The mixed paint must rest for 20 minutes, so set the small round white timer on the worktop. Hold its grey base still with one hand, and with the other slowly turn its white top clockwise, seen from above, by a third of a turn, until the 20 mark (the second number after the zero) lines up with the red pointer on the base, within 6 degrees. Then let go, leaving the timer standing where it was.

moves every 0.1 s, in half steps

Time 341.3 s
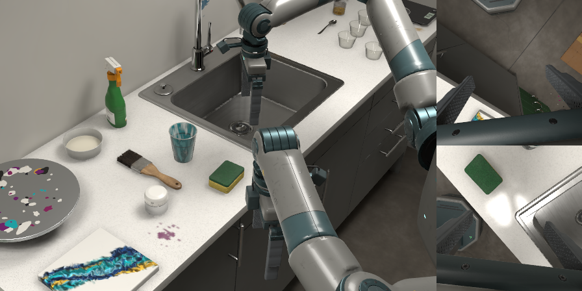C538 R529745599500600500488500599128e606663633 L530737463500600500512500401128e556681382

R503498499 L503498499
R505496498498500504500 L500500504503496499500
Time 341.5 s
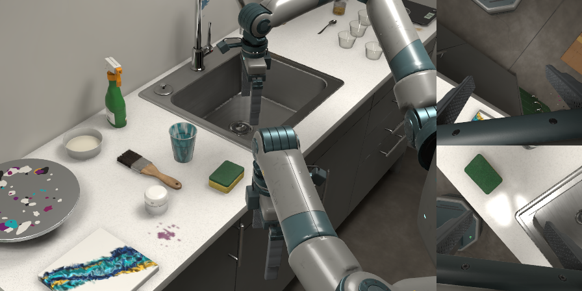C538 R529745599500600500488500599128e606663633 L530737463500600500512500401128e556681382

R508494498496500507495 L493504512506492497496
R512496495491498513500 L487508525514484496500
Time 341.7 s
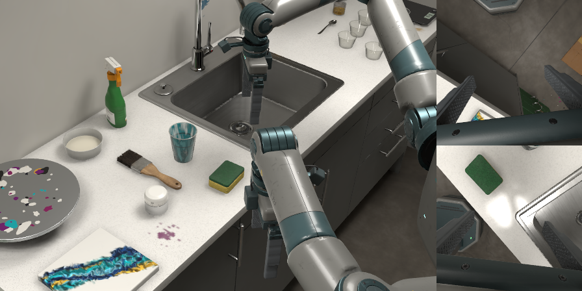C538 R529745599498600499488501599123e607664634 L530738464501600501515501401124e556682382

R513504493484494516497 L479512539520476493497
R512514491480492521500 L472516551525470491500
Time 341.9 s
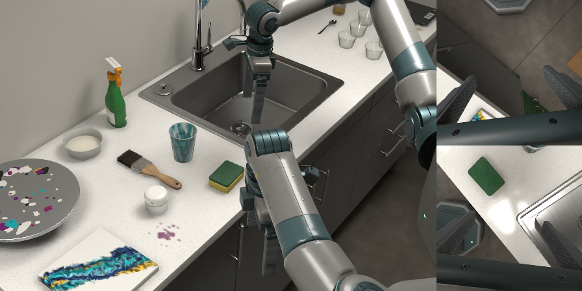C538 R530745598494600495486504599120e611667636 L528739467503600507521506402121e555683383

R509524487475490521496 L467518560529464489497
R505532482474488522500 L464520565530462487500
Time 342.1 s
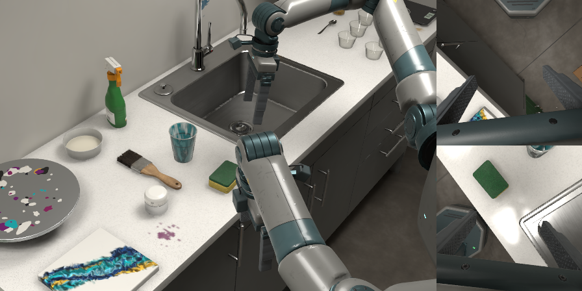C538 R531747598488599488483510598116e615675641 L526740471505599514530512405118e554686383

R501536478474486522496e542608544 L462520566532460488496
R495538472474484522500e537588532 L462522566532460488500
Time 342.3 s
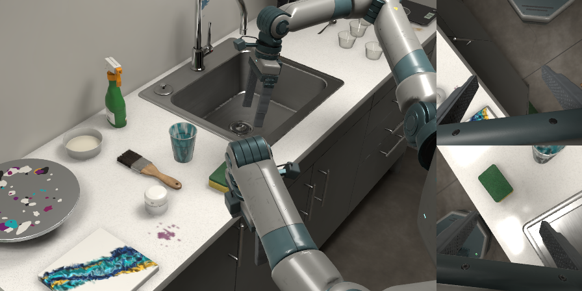C538 R530750596483597481479516596112e619684645 L523742477507597523540518410114e552690384

R492538468476484523497 L460522565534460489497
R486540463476482523500 L460522565534460489500
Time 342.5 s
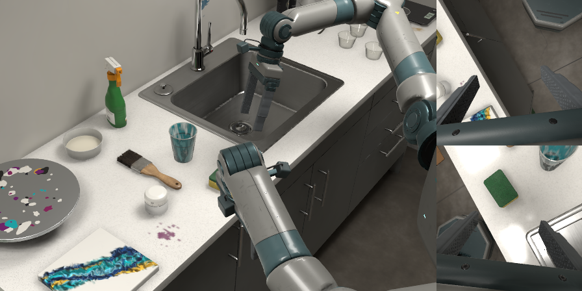C538 R529753594478594474474520594109e622689647 L519744482507595531550524417111e551693385

R479542459476482523496 L458520564534460489497
R468546450476480523500 L457520565532458488500e490548506
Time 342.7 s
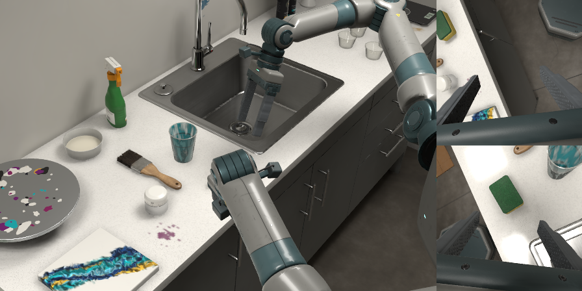C538 R528757591474591466468525591105e624692647 L516746487506591540559529425108e551697385

R455548445479478522496 L457522565532460488497e489550508
R442548436484478521500 L457522565532460488500e491550509
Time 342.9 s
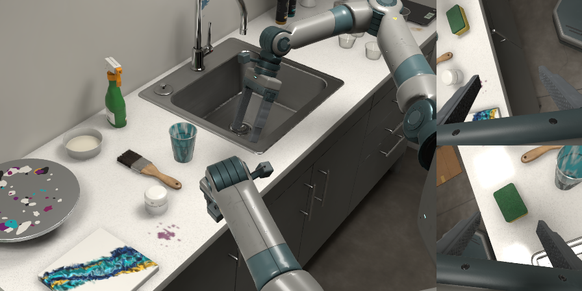C538 R524760587471587460461528588101e623696648 L513747492505588548568532434105e550701385

R433542431490478518497 L458524564534460489496e493554505
R427536430498480512500e394686485 L458524564534460489500
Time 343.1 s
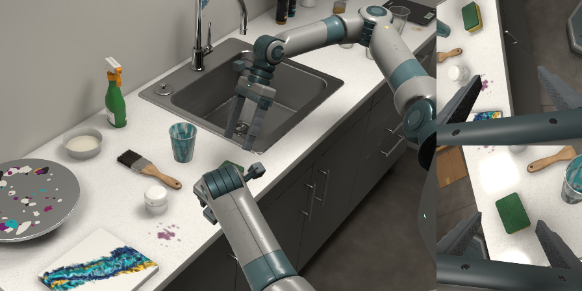C538 R519764582470584456454528585098e618705649 L510749497502583555576535444101e549705386

R423526433505482507497e375698466 L457522561535458487497
R420518433510484503500e356682442 L457522561535458487500
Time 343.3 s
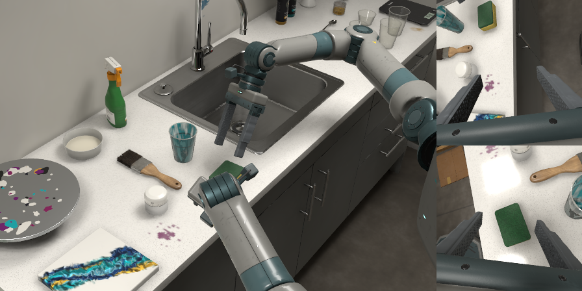C538 R513766578470584455450526582095e610719648 L506751502499578562582536456098e549708386

R417512431516486500500e341658420 L458524559535460487497
R415506431521488495500e332620403 L457524558534460489500
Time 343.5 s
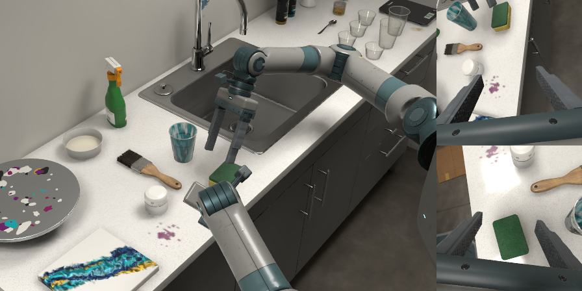C538 R506767573472586457447524581095e599732643 L503753507495573568588536468095e548712387

R414500432524490493500e332582394 L457524558534460489500
R415494435526490489500e335544389 L457526558532458488500
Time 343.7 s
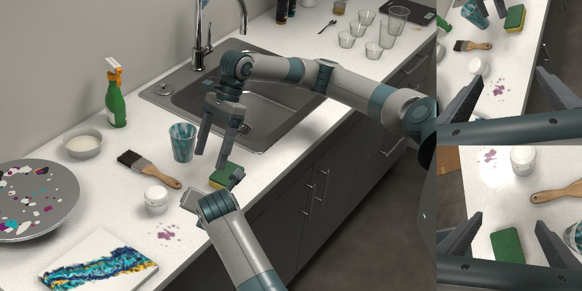C538 R500768568476589461445520581095e586740636 L499755511490567573592535481095e548716387

R416490438529490489500 L458528557532458488500
R415486439531490485500e349484385 L458528557532458488500
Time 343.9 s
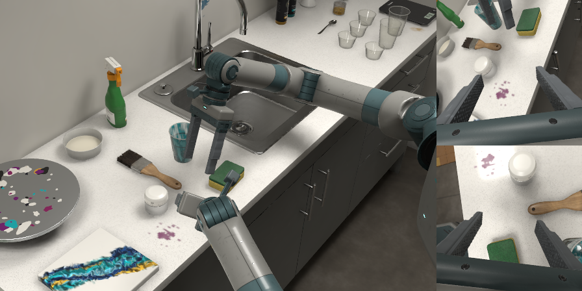C538 R493768563480592467443516581095e574743628 L496758516484562577594533494095e548720389

R416484440534492484500e360454389 L457530554534460489500
R415480442535494483500e369426389 L458532552534460489500
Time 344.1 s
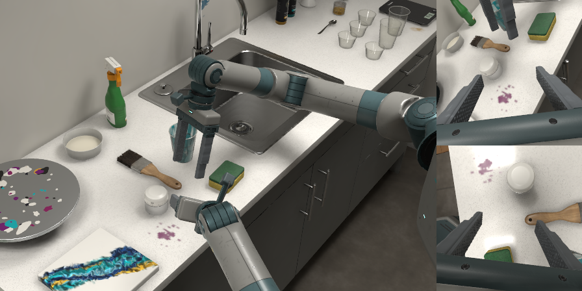C538 R486767559485596474442513580095e563741619 L492760520477556580595530506095e547723390

R418476446535494483500e381408389 L459534550534460489500e499574531
R427476453534496484500e399404397 L466532550531464490500e508620543
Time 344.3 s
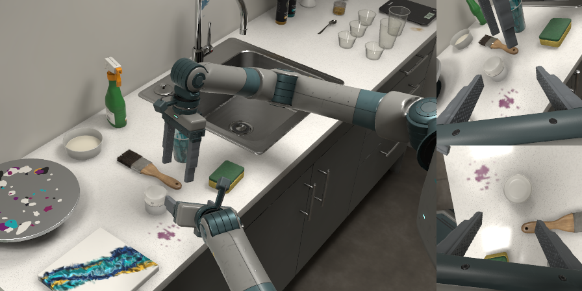C538 R480765555491598483441509580095e554734611 L489763524471550582595525519095e547727392

R439476462528496486500e419412407 L471530545528466490500e525672555
R451480469524498490500e438420418 L473528537525468491500e542708573
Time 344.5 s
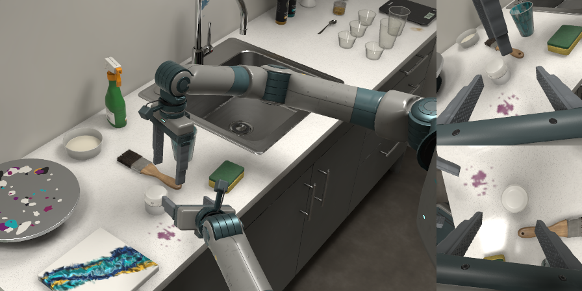C538 R475764552495599490441505580095e547727604 L487765528466545582594521528095e548738396

R459482475521498491500e449430426 L468532533525466491500e565728597
R464484478518498492500e456434430 L465538531528462490500e586728622
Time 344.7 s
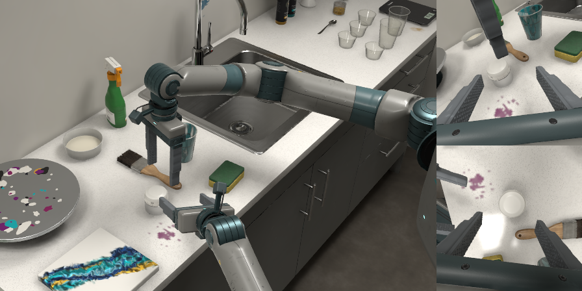C538 R471763550498600495440503580095e543722599 L485767531460541582592516536095e552754401

R473486483e467450443 L465546526529460489500e599708636
R483490489508500498500 L465550522529460489500e602676638
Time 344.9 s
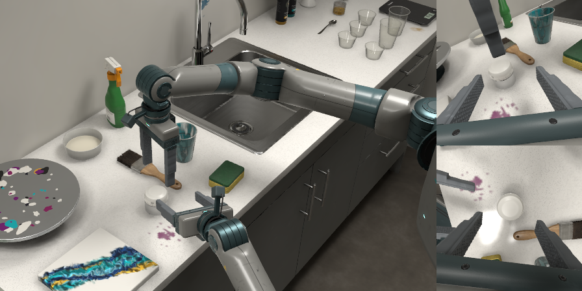C538 R469762549500600499440501580095e540717594 L482771534454536581588510546095e558771411

R494492494504500500500 L471546516526466489500e594636624
L480540512520472493500e580600603
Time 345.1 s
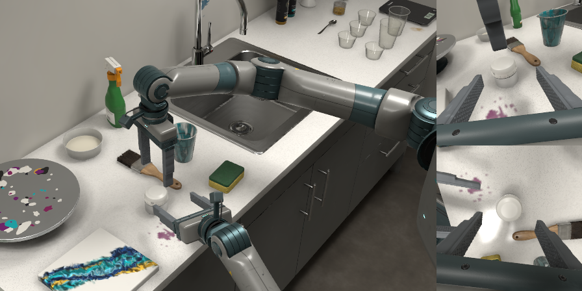C538 R468762549500600500440500580095e539715592 L479774535448532579584504554095e566782421

L487528507515480494500e557564575
Le535534544
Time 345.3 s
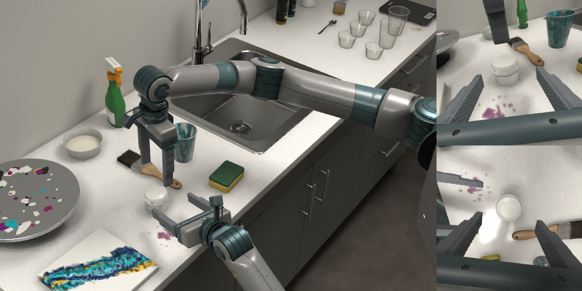C538 R468761549500600500440500580095e539715592 L478777536444530577581501558095e571789427

hold
hold
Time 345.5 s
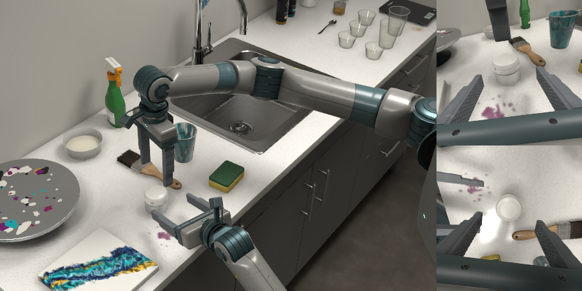C538 R468761548500600500440500580095e539715592 L478777536443529577580500560095e573790429

hold
hold
hold
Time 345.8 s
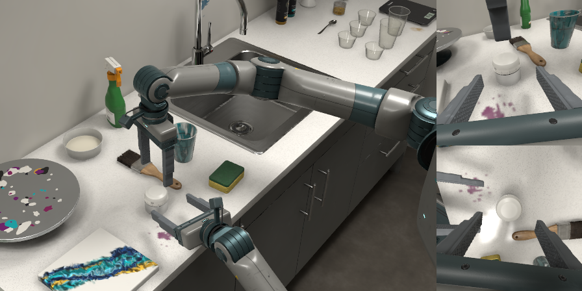C538 R468762548500600500440500580095e539715592 L478778536443529577580500560095e574791430

hold
L504496497
R505496498 L505494498
hold
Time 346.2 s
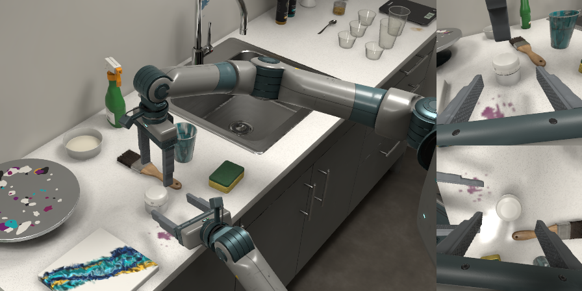C538 R468762549500600500440500580095e539715592 L478777536443529577580500560095e574791430

hold
R504496497
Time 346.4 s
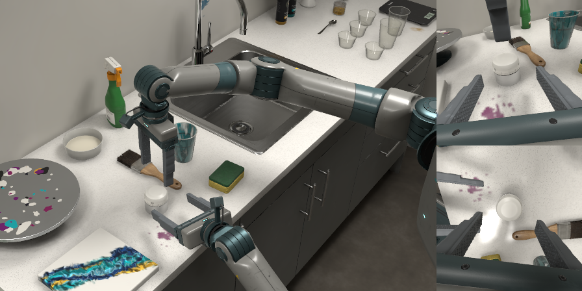C538 R469761549500600500440500580095e539715592 L478777536443529577580500560095e574791430

L504498497
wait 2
R500508496500500500487 L490510506500498500495e502502522
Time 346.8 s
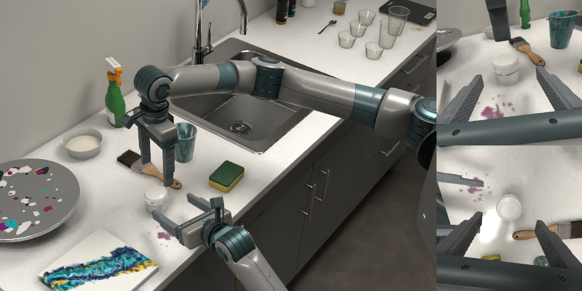C538 R469761548500600500440500580095e539715592 L478777536443529577580500560095e574791430

R499522493 L476524519e506502547
R498538492 L459540537e508500577
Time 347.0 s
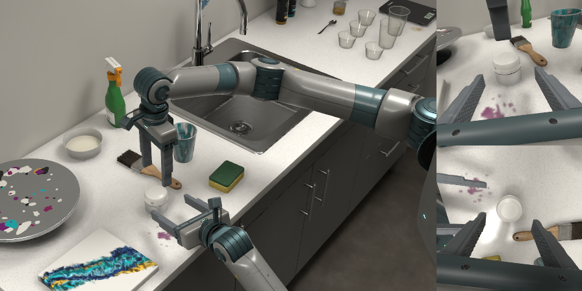C538 R468763548500600500440500580082e539716592 L476779537442529576580500560090e574791432

R496548491 L450546550e501488585
R497548494 L450544557
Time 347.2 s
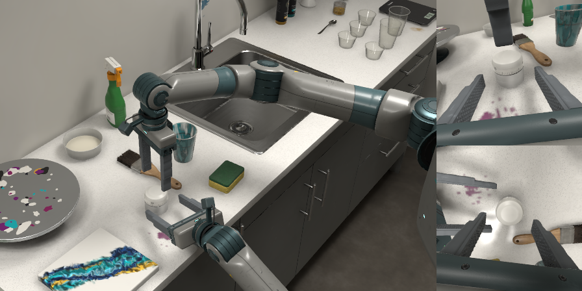C538 R468767548500600500440500580082e539717592 L472783541443529576580500560090e575791438

R498546495 L454536555499498502488
R500536496 L463524546
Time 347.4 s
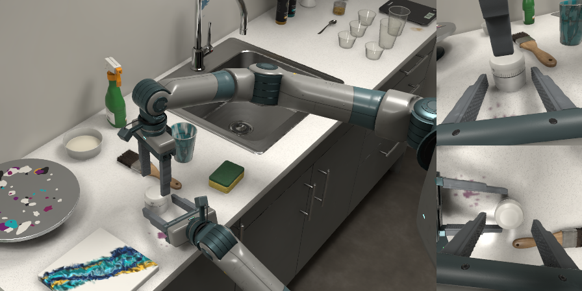C538 R467771547500600500440500580082e538719591 L468786546442529576580500560078e574789444

R503526495 L473514533
L485506519
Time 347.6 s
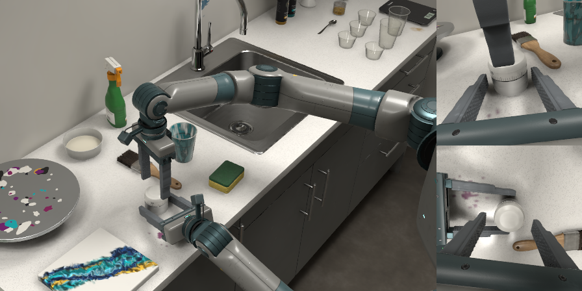C538 R467773547500600500440500580082e539721591 L466787549442529576580500561078e573787447

R504506497 L494502511500500500500
hold
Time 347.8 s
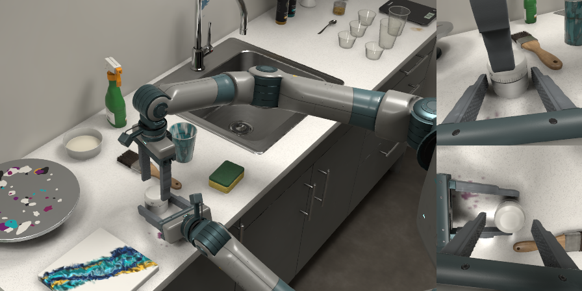C538 R467774547500600500440500580082e539721592 L466788549442529576579500561078e572786448

hold
hold
L504496497500500500472
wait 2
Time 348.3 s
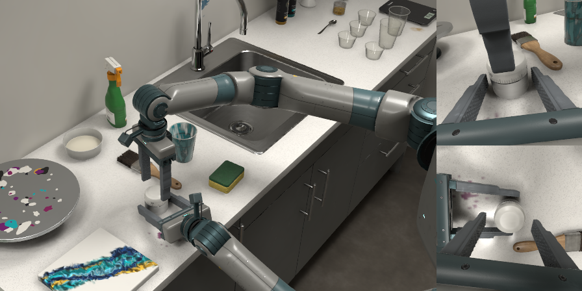C538 R467774547500600500440500580082e539721592 L466788550442529576580500561078e572786448

hold
L501498498
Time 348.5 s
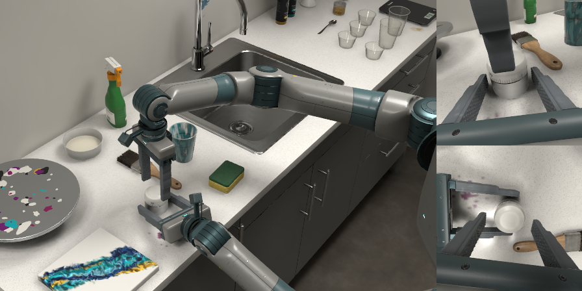C538 R467774547500600500440500580082e539721592 L466788549442529576580500561077e572786448

hold
hold
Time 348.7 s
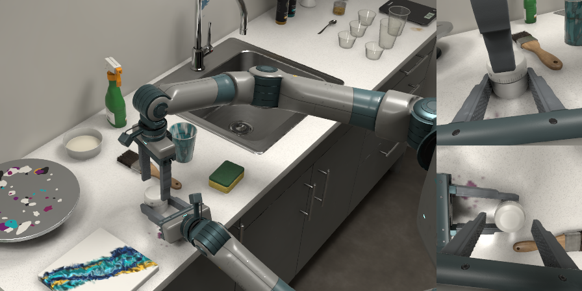C538 R467774547500600500440500580082e539721592 L465788549442529576580500561061e572785448

hold
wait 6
R501516498
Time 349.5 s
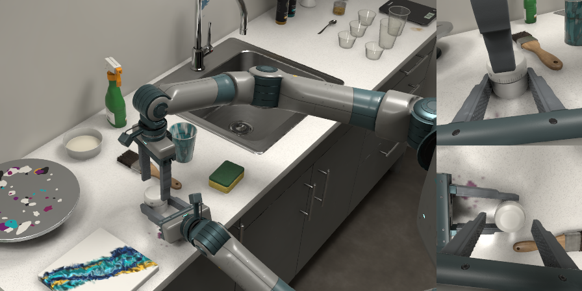C538 R467774547500600500440500580082e539721592 L465788549442529576580500561061e572785448

R501532498500500500493
R501542498
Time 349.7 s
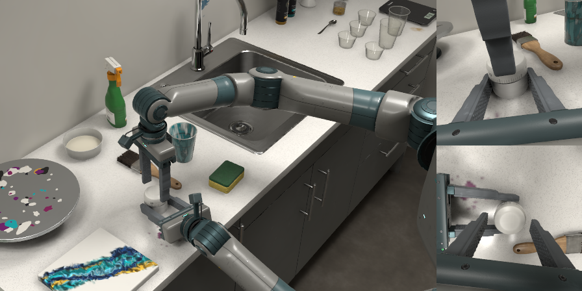C538 R467776547500600500440500580075e539722592 L465788549442529576580500561061e572785448

R501538498
hold
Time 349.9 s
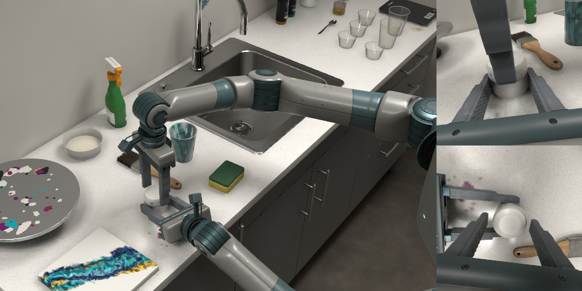C538 R467779547500600500440500580075e539724592 L465788550442529576580500561061e572785448

hold
R504502497
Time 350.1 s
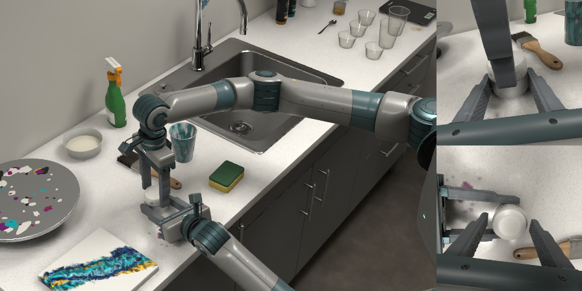C538 R467780547500600500440500580075e539725592 L465788550442529576580500561061e572785448

hold
R503498499500500500475
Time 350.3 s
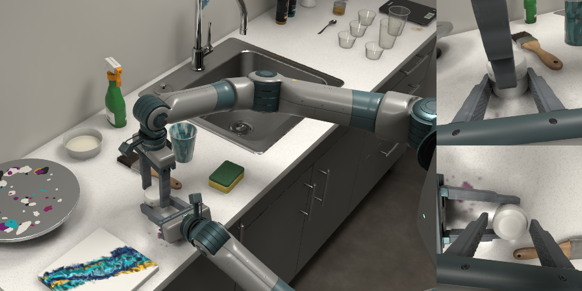C538 R467781547500600500440500580075e539725592 L465788550442529576580500561061e572785448

R503498499
hold
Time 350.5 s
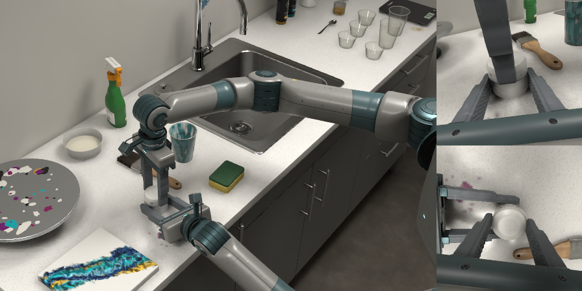C538 R467781547500600500440500580061e539725592 L465788549442529576580500561061e572785448

L501498498
R504498497500502500500
R504498497500510500500
R504498497500520500500
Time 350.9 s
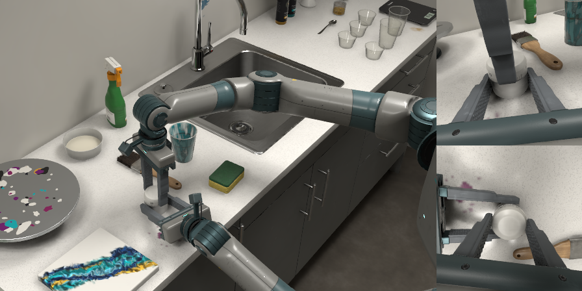C538 R467781547500600500441500581061e539725592 L465788549442529576580500561061e572785448

R504498497500532500500
R504498497500542500500
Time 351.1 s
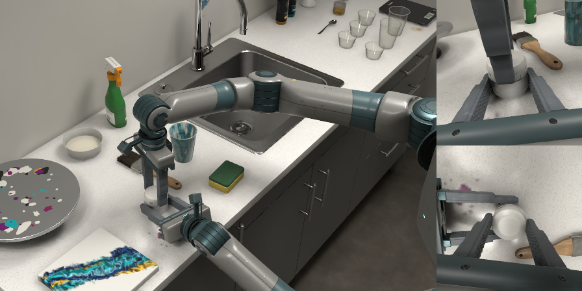C538 R467781547500600500446500584061e539725592 L465788549442529576580500561061e572785448

R504498497500548500500
R504498497500552500500e497500494
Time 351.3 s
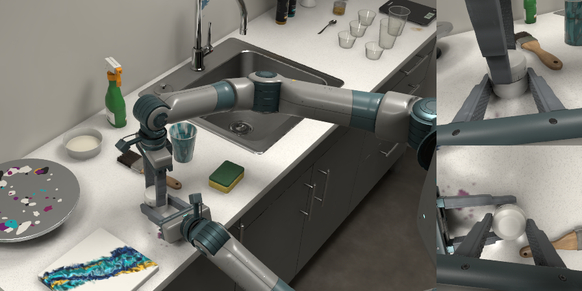C538 R467781547500600500457500590061e539726592 L465788549442529576580500560061e572785448

R504498497500554500500
R504498497500556500500
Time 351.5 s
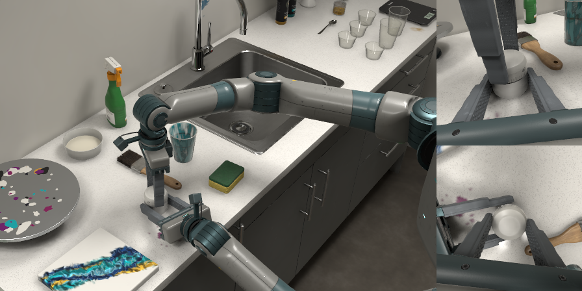C538 R467781547500600500470500595061e539725592 L465788549442529576580500560061e572785448

R504498497500556500500
R504498497500556500500
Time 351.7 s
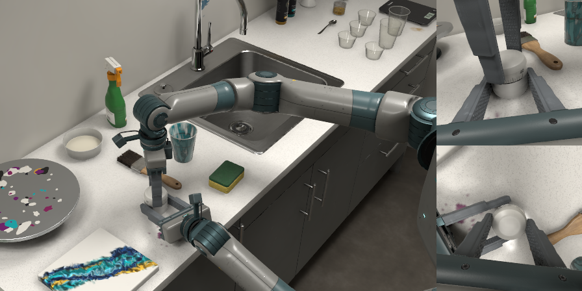C538 R467781547500600500484500599061e539726592 L465788549442529576580500560061e572785448

R504498497500556500500
R504498497500556500500
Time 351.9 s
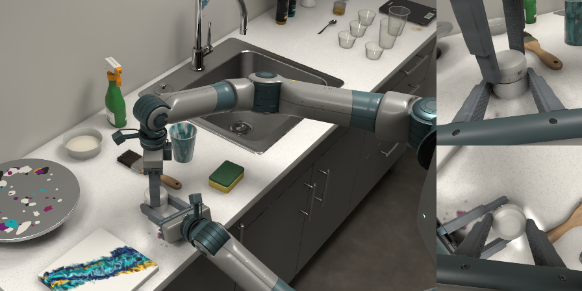C538 R467781547500600500498500600061e539726591 L465788549442529576580500560061e572785448

R504498497500556500500
R504498497500558500500
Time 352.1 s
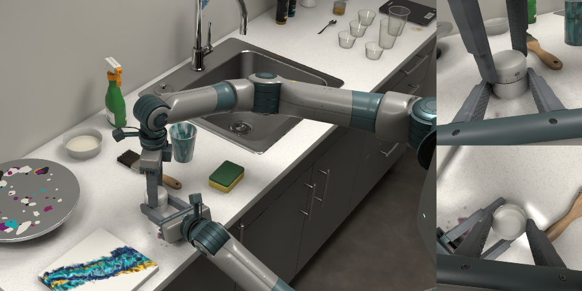C538 R467781547500600500513500599061e539726591 L465788549442529576580500560061e572785448

R504498497500558500500e495500493
R504498497500556500500
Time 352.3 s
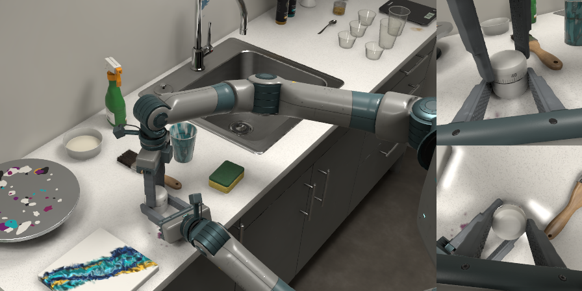C538 R467781547500600500528500596061e539727591 L465788549442529576580500560061e572785448

R504498497500556500500
R504498497500556500500
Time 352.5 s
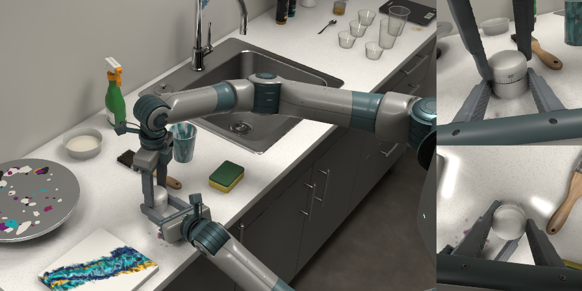C538 R467781547500600500541500591061e539727591 L465788549442529576580500560061e572785448

R504498497500556500500
R504498497500556500500
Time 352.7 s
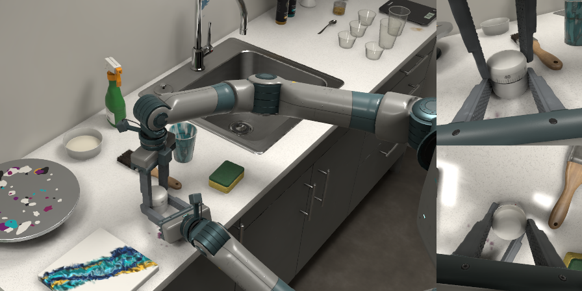C538 R467781547500600500554500584061e539727591 L465788549442529576580500560061e572785448

R504498497500556500500
R504498497500556500500
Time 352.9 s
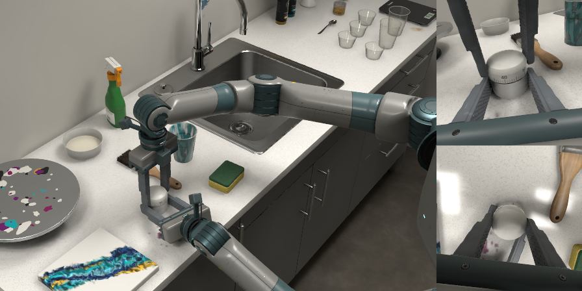C538 R467781547500600500566500575061e539727591 L465788549442529576580500560061e572785448

R504498497500556500500
R504498497500556500500
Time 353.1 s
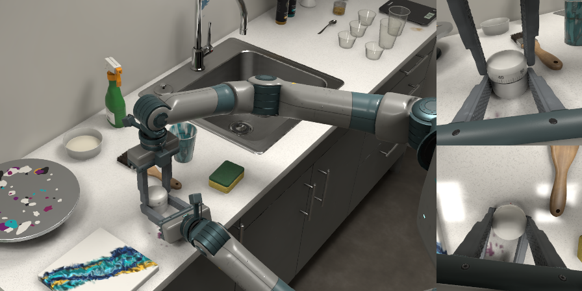C538 R467781547500600500576500565061e539728591 L465788549442529576580500560061e572785448

R504498497500556500500
R504498497498556499500e495500493
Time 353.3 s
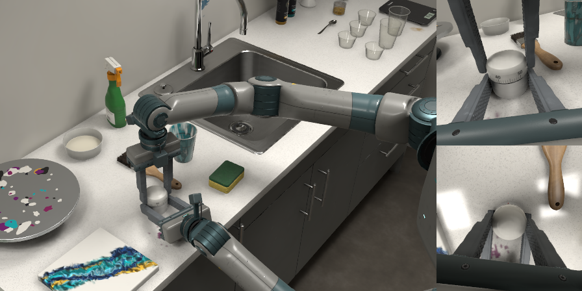C538 R467781547500600500585500553061e539729591 L465788549442529576580500560061e572785448

R504498497498558499500
R504498497498554499500
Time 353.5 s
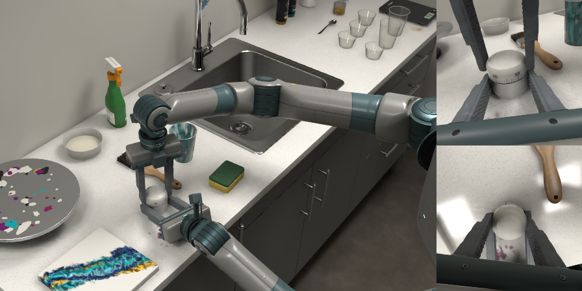C538 R467781547500600500592500540061e539728591 L465788549442529576580500560061e572785448

R504498497500550500500
R504498497500542500500
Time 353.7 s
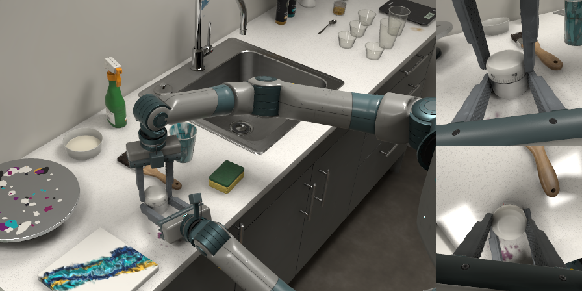C538 R467781547500600500596500527061e539729591 L465788549442529576580500560061e572785448

R504498497500534500500
R504498497500524500500
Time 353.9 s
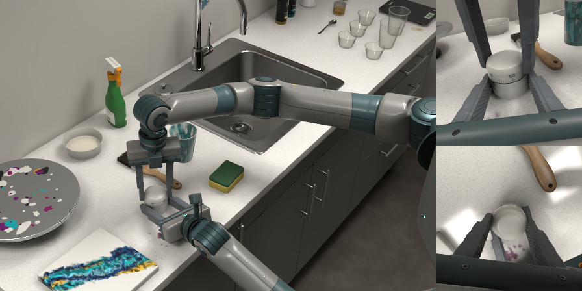C538 R467781547500600500598500517061e539729591 L465788549442529576580500560061e572785448

hold
hold
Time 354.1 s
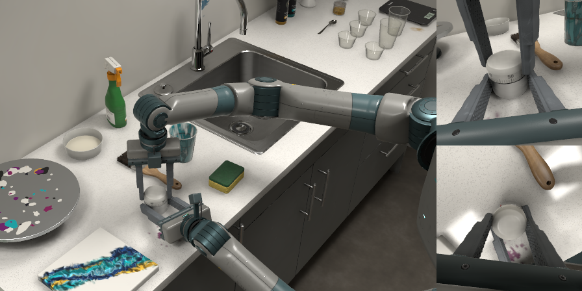C538 R467781547500600500599500512061e539729591 L465788549442529576580500560061e572785448

hold
hold
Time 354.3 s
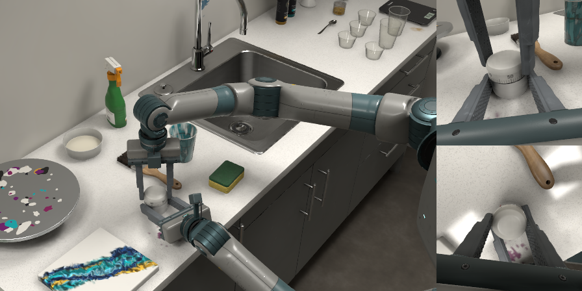C538 R467781547500600500599500511061e539729591 L465788549442529576580500560061e572785448

hold
R504498497500500500519
hold
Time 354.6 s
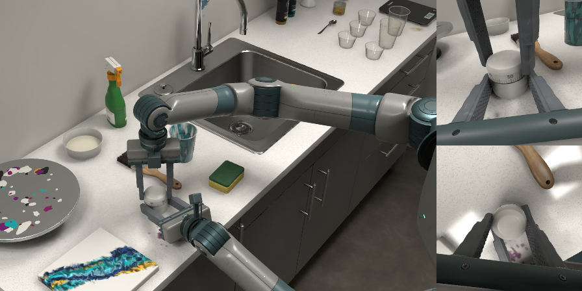C538 R467781547500600500599500511072e539729591 L465788549442529576580500560061e572785448

hold
hold
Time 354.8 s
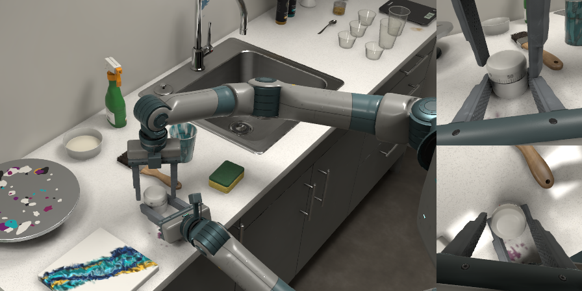C538 R467781547500600500599500511080e539729591 L465788549442529576580500561061e572785448

R501490498 L503498499500500500517
R501478498
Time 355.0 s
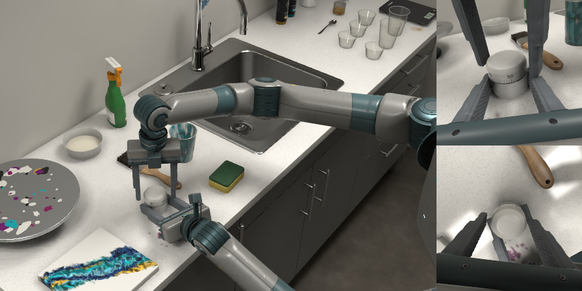C538 R467780547500600500599500511080e539729591 L465788549442529576580500561075e572785448

R501460498 L509494491
R503440499 L520486477
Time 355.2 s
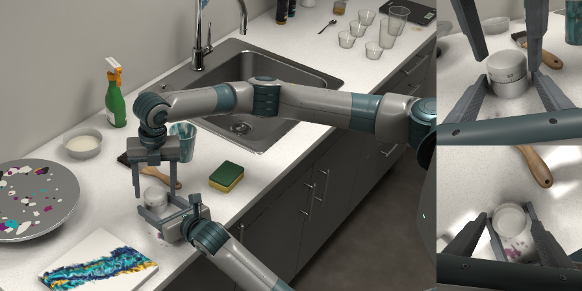C538 R467778547500600500599500511080e539728590 L466788549442530576580500561078e572785448

R504422497e490448492 L537476454
R504408497e491426495 L554464434
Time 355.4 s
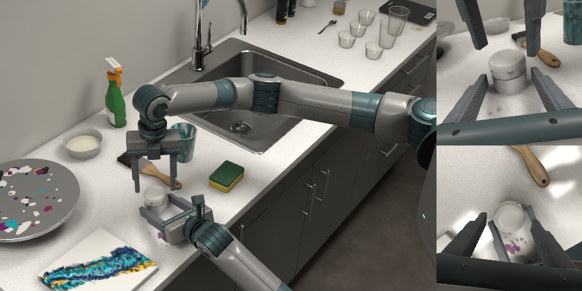C538 R467772547500600500599500511080e538726590 L468786546442530576579500561078e573787446

R504402497e491414495 L567454420
R503402499e495414493 L573446412e543550451
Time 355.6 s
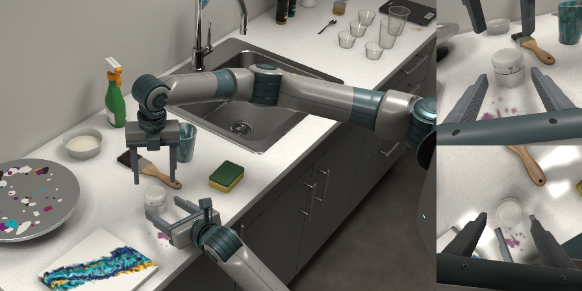C538 R467765547500600500599500511080e538719590 L473783540442530576579500561078e576791442

R503412499e496420491 L569442415e540544460
R503428499e497434489 L561446426e536536476
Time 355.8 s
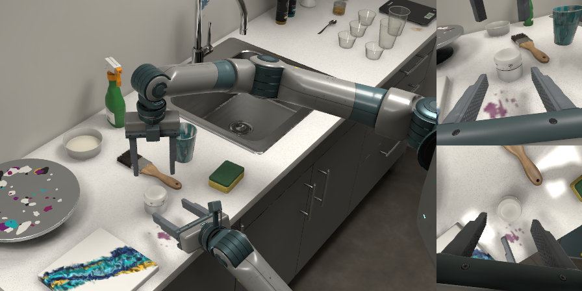C538 R467758547500600500599500511080e538713590 L478779533442529576579500561078e579795438

R503448499e497454489 L544456444e525524488
R503468499 L528470465
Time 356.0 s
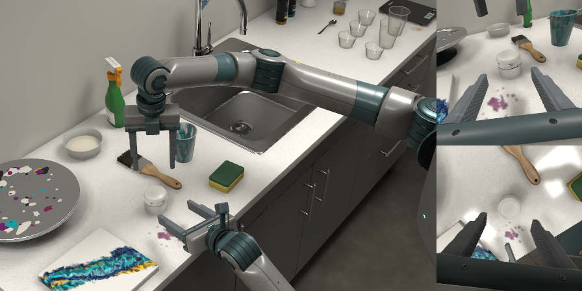C538 R467754547500600500599500511080e538708590 L481775529442529576579500561078e582797437

R503484499
hold
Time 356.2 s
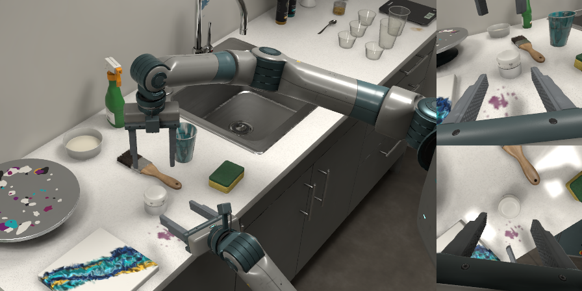C538 R467753547500600500599500511080e538707590 L482775528442529576579500561078e583798437

hold
hold
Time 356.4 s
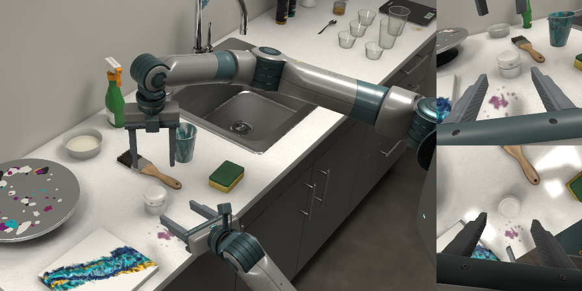C538 R467753547500600500599500511080e538707590 L482774528442529576580500561078e583798437

hold
hold
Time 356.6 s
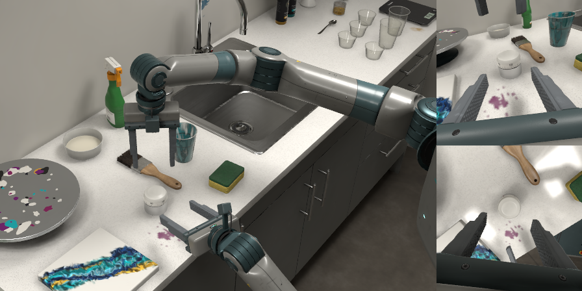C538 R467753547500600500599500511080e538707590 L482774527442529576580500561078e583798437

hold
hold
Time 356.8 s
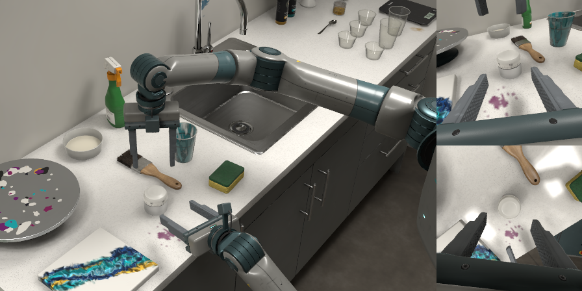C538 R467753547500600500599500511080e538707590 L482774527442529576580500561078e583798437

hold
hold
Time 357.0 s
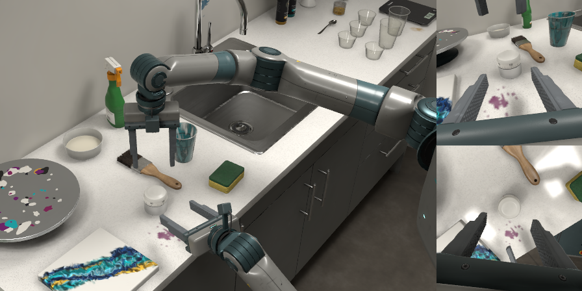C538 R467753547500600500599500511080e538707590 L482774527442529576580500561078e583798437

hold
hold
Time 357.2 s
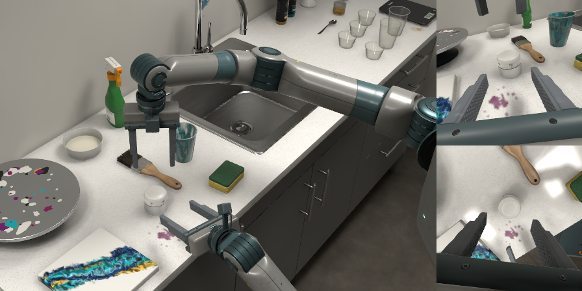C538 R467753547500600500599500511080e538707590 L482774527442529576580500561078e583798437

hold
hold
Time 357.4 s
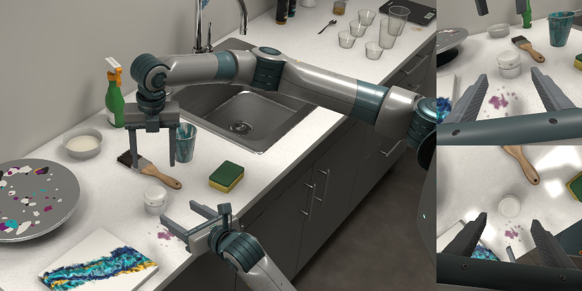C538 R467753547500600500599500511080e538707590 L482774527442529576580500561078e583798437

hold
hold
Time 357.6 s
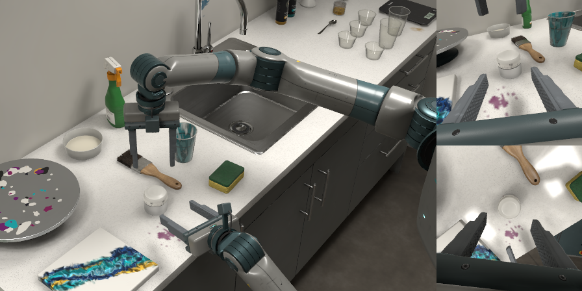C538 R467753547500600500599500511080e538707590 L482774527442529576580500561078e583798437

done
